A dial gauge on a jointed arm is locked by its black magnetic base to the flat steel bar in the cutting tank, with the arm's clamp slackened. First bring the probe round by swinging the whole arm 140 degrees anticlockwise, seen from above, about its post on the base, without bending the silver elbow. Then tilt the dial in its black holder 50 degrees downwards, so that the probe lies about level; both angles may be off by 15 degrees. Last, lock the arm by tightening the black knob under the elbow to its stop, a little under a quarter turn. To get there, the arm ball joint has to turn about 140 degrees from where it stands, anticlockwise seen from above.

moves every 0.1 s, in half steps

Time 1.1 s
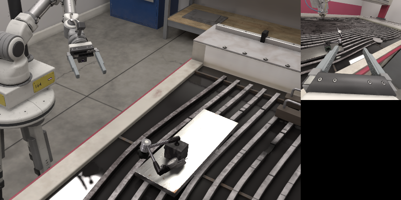C534 R457662525538523410408500461080e407631662

hold
hold
Re496492498
hold
R503496490512500479460e496464478
R511490474533498443460e496418444
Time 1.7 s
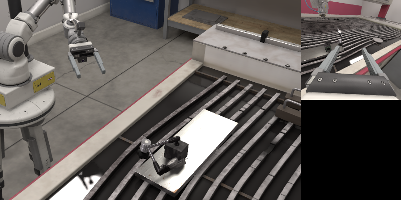C534 R457661524539524411408504461066e407628661

R516484458551498415460e484370405
R519480451560500403460e465350372
R520480450566502404463e442352351
R520482450571504408500
R522484452576504414500
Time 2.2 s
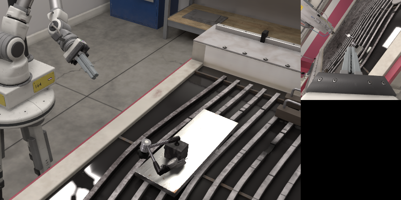C534 R462657513559529424443581486000e397595629

R527486453578506417500
R529490451582510422500
R530492453587514426500
R532496452589516429500
R535500454592516432500
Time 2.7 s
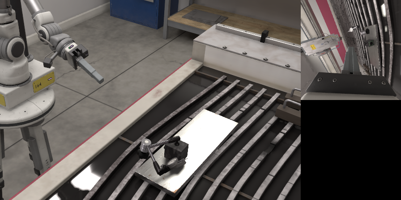C534 R469654501573533440506584553000e370582584

R539506456594520435500
R539508459596522441500
R544516465597524446500
R544522465598528447500
R547528473599532452500
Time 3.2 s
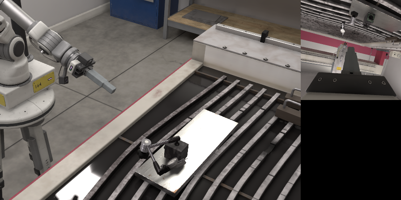C534 R479657491580538454547506588000e358593549

R548532477599534456500
R547536480599538459500
R545540484599542462500
R543542491598546465500e536532458
R541544492599548466500e539528466
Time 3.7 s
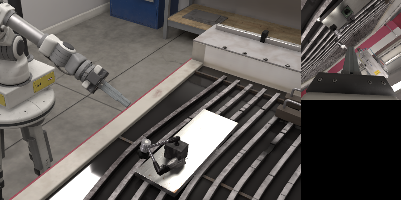C534 R491666487581546462558428537000e365602535

R541548495598552467500e545524474
R539548496595556470500e551518482
R536550498593560471500e549522482
R533550498593562474500e542530476
R532552499591566475500e535540467
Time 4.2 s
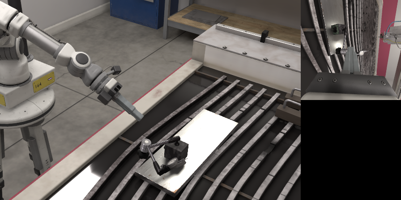C534 R499677486577554465536419454000e377608529

R530552500587570476500e534546465
R528552501584572475500
R527554500582576477500
R525554497576576478500
R525554497563570481500
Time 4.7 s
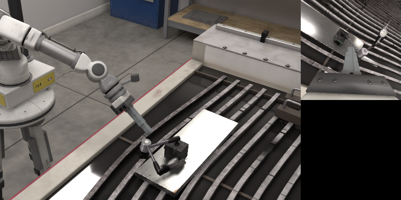C534 R507692485566566465471479407000e387619522

R522554496545552487500
R519550496522526493500
R514538495
R509518498
R502504499
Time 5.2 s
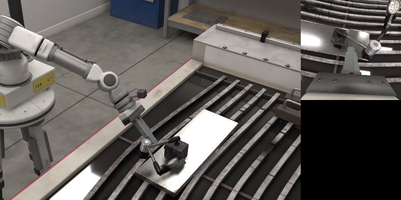C534 R511702485562570464449500414000e394625521

hold
hold
R497496482
R498494464
R507496452499496498500
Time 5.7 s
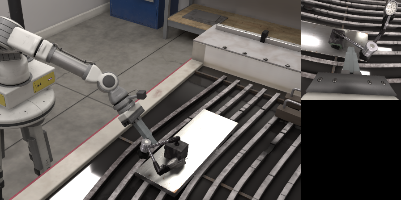C534 R511702481562570464449500414000e394626520

R523500453499490498500
R545500449498484497500
R563500444498480497500
R571500455498478497500
R572498469499478496500
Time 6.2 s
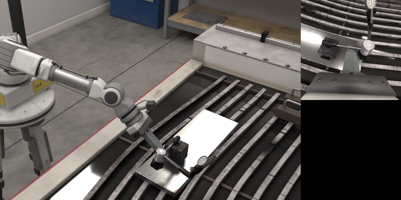C534 R521703470567569472461500408000e398643513

R574494485498480494500
R576492498497480492500
R577492513497478492500
R575492527498478494500
R571494542499478496500
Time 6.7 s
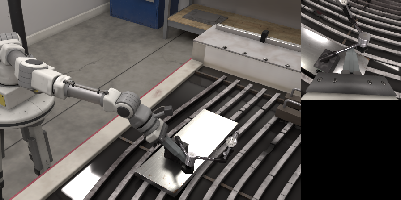C534 R536703469573567484478500402000e413659517

R566494556499478496500
R558492569498476494500
R550490578499476496500
R536490575501480494500
R522490563500486497500
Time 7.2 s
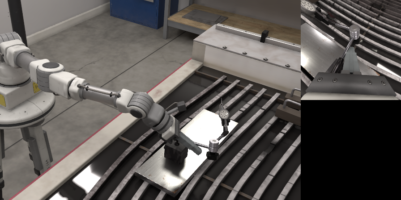C534 R547703479576564495494500400000e423665523

R509490543
hold
R503492525502496499500
hold
hold
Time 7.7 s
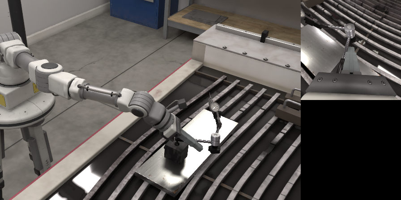C534 R548703482577564497497499400000e423665523

R496484505493494498500
R490472490484488495500
R484452489474484492500
R483442497468484491540
R491446524467484489540
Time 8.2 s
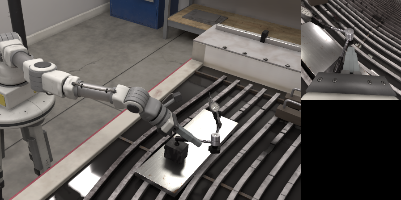C534 R546695480580560495505484401000e417661519

R497454550467484489540
R504466566467482489537
R508470571467482489500
R510476570467484489500
R514480572467484489500
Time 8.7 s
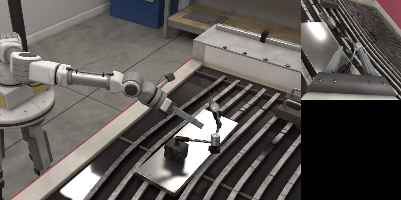C534 R546686495586550491516456412050e407651515

R515484574467482489500
R516488573468482491500e507452520
R517490570470484490500e510462520
R522494566473484490500e513490510
R526500555474486492500
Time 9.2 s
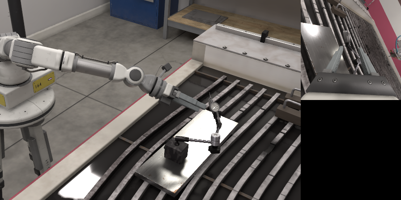C534 R550683513592539492522433429050e408641519

R526502538478490494500
R517504520486494495500
R508500507
hold
hold
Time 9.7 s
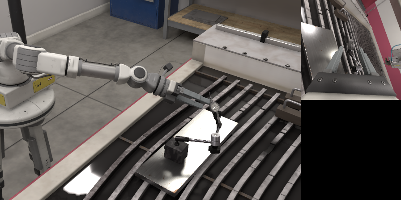C534 R554684518593535492523425438050e411646518

hold
R519506499501500502496
R538514497501500502490
R548518497
R541518495500500500494
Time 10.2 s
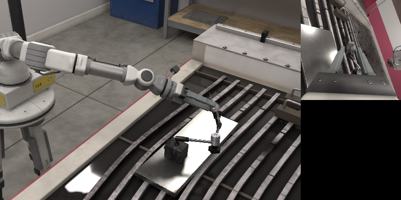C534 R561686517593536493524426437035e417645523

R529510496
R520506497
hold
hold
hold
R500502500500500500466
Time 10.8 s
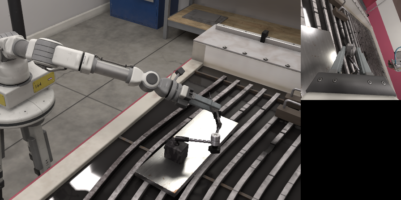C534 R564687517593536493524426437034e422645527

hold
hold
R500500500
hold
hold
R503506508485506504500
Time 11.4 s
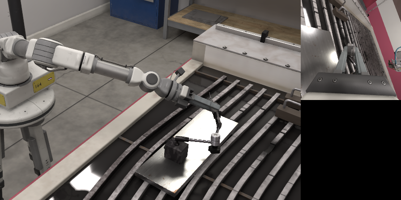C534 R564688517593536493524426437020e422644527

R506510511472512506500
R508512511465516506500
R510512510466516505500
R512512509464516505500
R512514509464516505500
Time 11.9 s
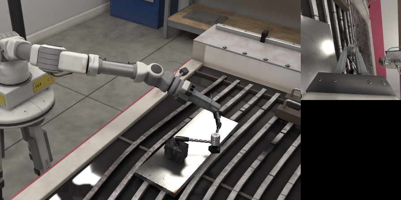C534 R566690519589537472522414455021e426650528

R513514508464516505500
R512516506464516505500e537518533
R512516506464516505500e535522534
R511516504462514506500
R512518503462514506500
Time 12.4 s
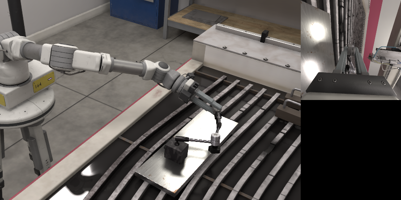C534 R567693521581531450523405478021e434653537

R511518502462514506500
R512518499462516503500
R512516499464514505500
R509510498474508502500
hold
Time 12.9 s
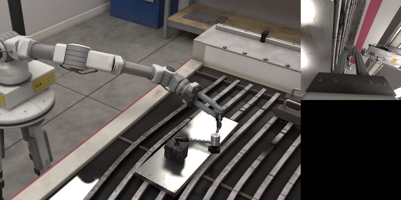C534 R569696521573520434527404500021e443658548

hold
R500500500500500500500
hold
hold
hold
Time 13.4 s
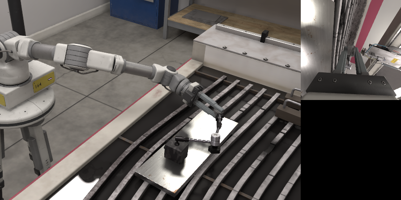C534 R569696521572521434528404499021e443658548

R500500500497500500529
hold
hold
hold
hold
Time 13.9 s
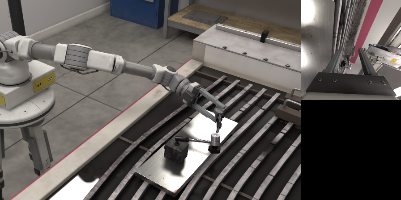C534 R569696521572520434527404500050e443658548

hold
R483494507505500494500
R465490513516504488500
R455484506526508485500
R456484495534510485500
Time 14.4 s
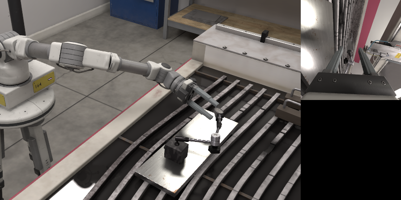C534 R564695523572522434521403491050e440654544

R459486481538512484500
R463486473538512484500
R469486468538510484500
R471488464538510484500
R473488460539510486500e463498460
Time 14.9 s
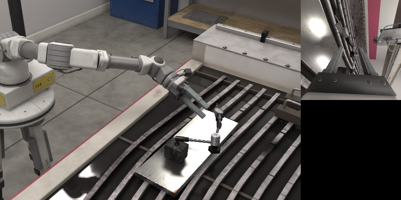C534 R554691515569535437505411456050e431650534

R476490461538512487500e465506463
R478490457538512484500e467508465
R482494459538510484500
R482494456536510485500
R484494455536510485500
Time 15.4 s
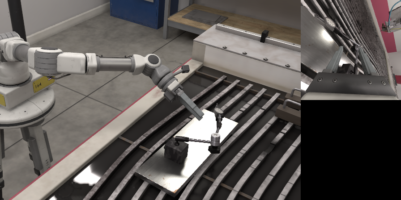C534 R549689505569546444489430430050e423651526

R487496455536512485500
R489500456538512484500
R492502456537510483500
R494506452537510483500
R498508454538510484500
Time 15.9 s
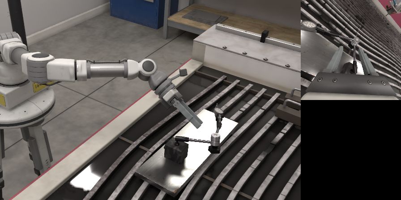C534 R547689493571553453474458413050e417655520

R503516458538512484500
R510522463536512485500e503538498
R515528474532510486500e508542501
R512520486521506492500
R505508494
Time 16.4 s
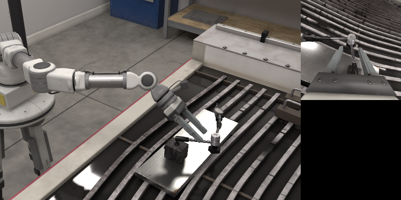C534 R549694487573557462464484408050e418663520

hold
hold
hold
R517514493499500496500
R534528485497502492500
R545538479497508492500
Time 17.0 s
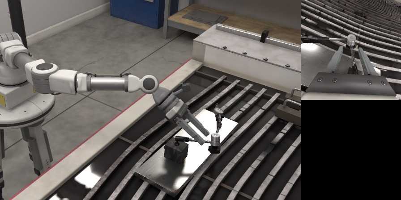C534 R553697485574555461463485408050e421665521

R543532481498514494500
R536524481500516497500
R524518485500516497500
R511508492
hold
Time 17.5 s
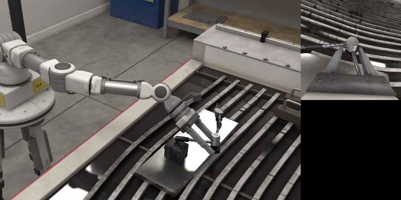C534 R560702481571553453453486413050e432669531

hold
R500500500500500500460
R500500500500500500460
R500500500500500500460
R501500502500500500490
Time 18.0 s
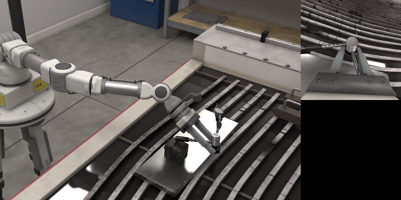C534 R560702481571553453452486413037e432669531

R501500502500500500490
R501500502500500500490
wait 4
R501500502500486503500
R502500503499472506500
R502500503499464506500
R501500502499466506500
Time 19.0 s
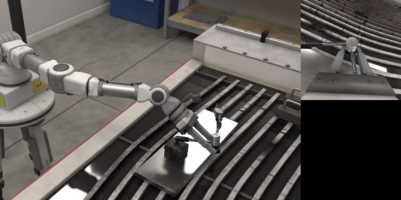C534 R560702481575555464466484407037e431670530

R501500502499466506500
R501500502499468506500
R501500502500478503500
R501500502500490500500
hold
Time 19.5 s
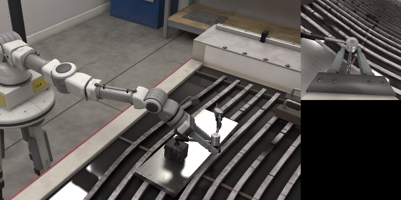C534 R560702482579558480488483402037e434671533

hold
R501500502500500500512
hold
hold
hold
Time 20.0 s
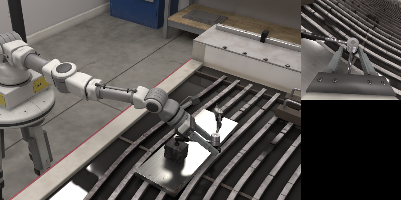C534 R561702482579557480488483402049e434671533

R499500498500502500500
R500500497500514497500
R499500496501526494500
R499500498501534494500
R499500498501536494500
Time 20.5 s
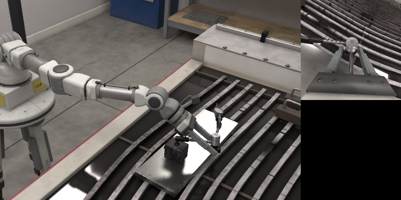C534 R560702481577556469473484405049e431670530

R499500498502536493500
R498500497502534493500
R499498498501522494500
hold
hold
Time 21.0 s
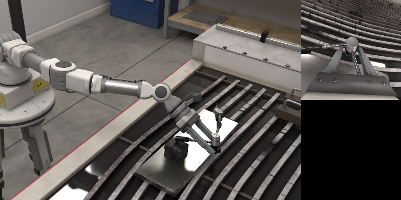C534 R560702481571552453452486413049e432668531

R500500500500500500460
R500500500500500500460
R500500500500500500460
R500500500500500500463
R501500502501498502500
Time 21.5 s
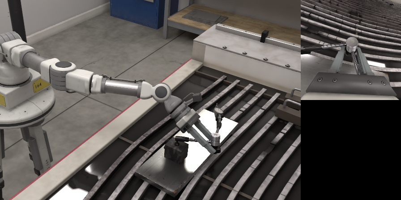C534 R560702481571552453452486413037e432668531

R501502502500486503500
R501502502499474506500
R501502502499466506500
R501502502499464506500
R501500502499464506500
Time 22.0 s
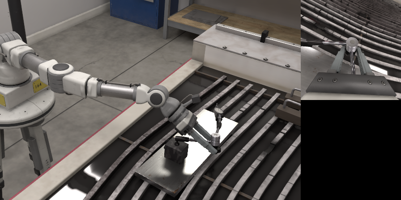C534 R560702481577555468472484405037e431669530

R501500502499466506500
R501502502500478503500
hold
hold
hold
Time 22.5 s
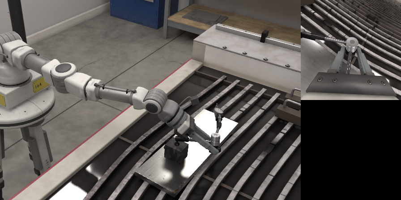C534 R560702482580557480488483402037e433671533

R501500502501500502512
hold
R500500500500500500500
hold
R498500497499508498500
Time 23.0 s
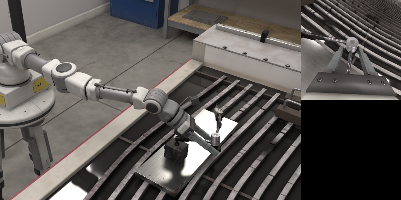C534 R560703482580557480488483402049e434671533

R500498500500520497500
R499498498501530494500
R502500499502536493500
R499502498502536493500
R500500500502536493500
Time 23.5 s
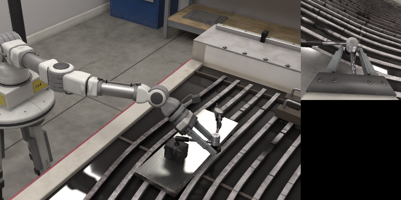C534 R561702481575554462465485408049e431668530

R499500498501530494500
hold
hold
R499500498
R500500500500500500460
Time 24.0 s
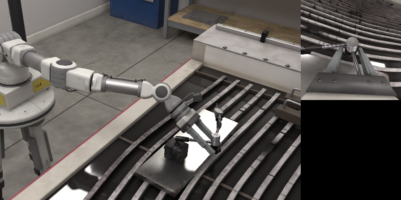C534 R560702481571553453452486413049e432667532

R500500500500500500460
R500500500500500500460
R500500500500500500490
R501502502501492502490
R501502502501480504490
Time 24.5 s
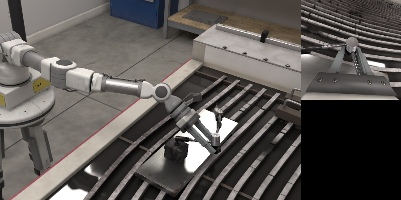C534 R560702481571553454454486413037e432667531

R501502502499470506500
R501502502499464506500
R501500502499464506500
R501500502499464506500
R500500503499472506500
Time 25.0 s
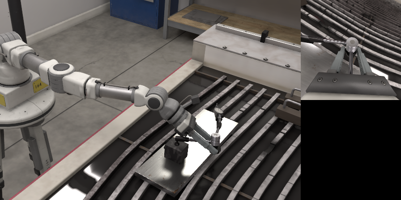C534 R560702481578556472478483404037e432670531

hold
hold
hold
R500500500500500500512
hold
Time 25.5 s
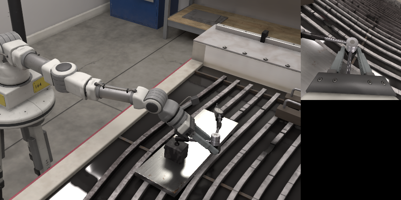C534 R560702482580557480487483402037e434670533

R500500500
hold
R500500500500502500500
R499500498502514499500
R499500498502526496500
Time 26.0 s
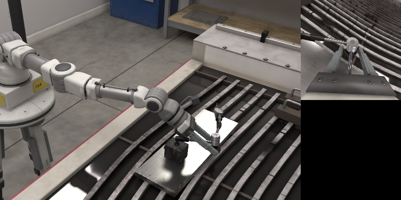C534 R561702482579557475482483403049e433670532

R499500498501534494500
R499500498501534494500e494488495
R500500497502536493500
R500500497502534493500
R500498500501522494500
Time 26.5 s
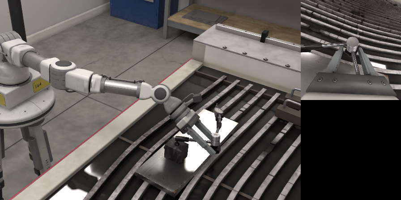C534 R560703481571553454454486412049e432667531

R499498498500510497500
R499500498
R501502502500500500460
R500500500500500500460
R500500500500500500460
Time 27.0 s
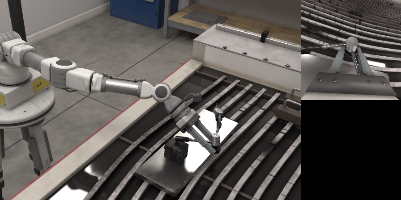C534 R560702481571553453452486413037e432667532

R501500502500500500462
R501500502500498500500
R501500502500488503500
R501500502499474506500
R501500502499466506500
R501500502499466506500
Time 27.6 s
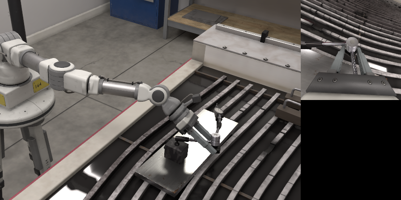C534 R560702481575555463466485407037e431668530

R501500502499466506500
R501500502499468506500
R501500502500480503500
R500500503498490501500
hold
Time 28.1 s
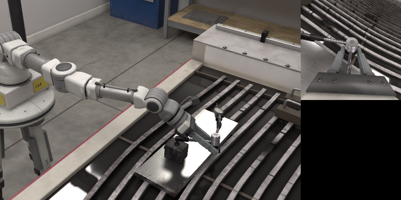C534 R561703481579557478485483403037e433670533

hold
R498500501498498501515
hold
hold
R499500498500498500500
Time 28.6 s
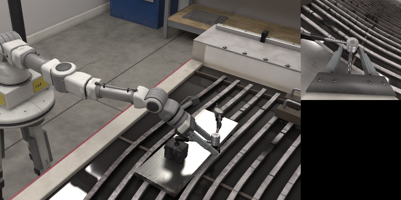C534 R561703482579557478486483403052e433670532

R498496501500500500500
R486486505502508499500
R468474511500516497500
R447464519502520496500
R433458530502522496500
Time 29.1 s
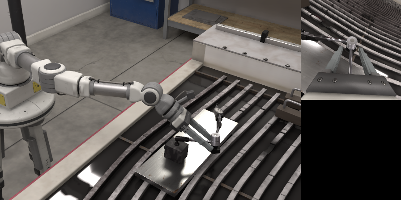C534 R555698484578556472477483404052e423665523

R423448540502522496500e410432449
R420444547502520496500e420438462
R429446545500516497500e435446476
R441454538502512499500e452456486
R465472526
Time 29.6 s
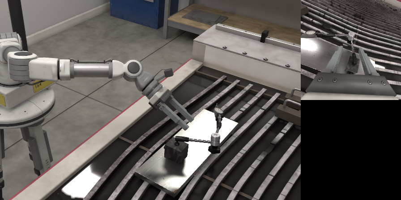C534 R537686493574553460462484409052e404650514

hold
hold
hold
R500498500500502500500
hold
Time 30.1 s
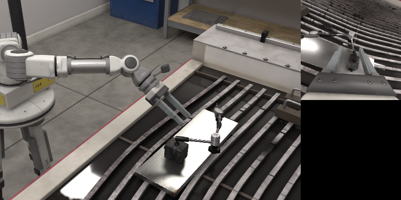C534 R535684495574554460461485409052e403649514

hold
hold
hold
hold
hold
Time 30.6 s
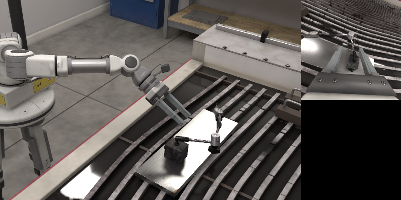C534 R535684495574554459461485409052e403649514

hold
hold
hold
hold
hold
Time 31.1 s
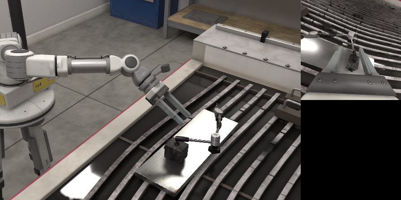C534 R535684495574554459461485409052e403649514

done
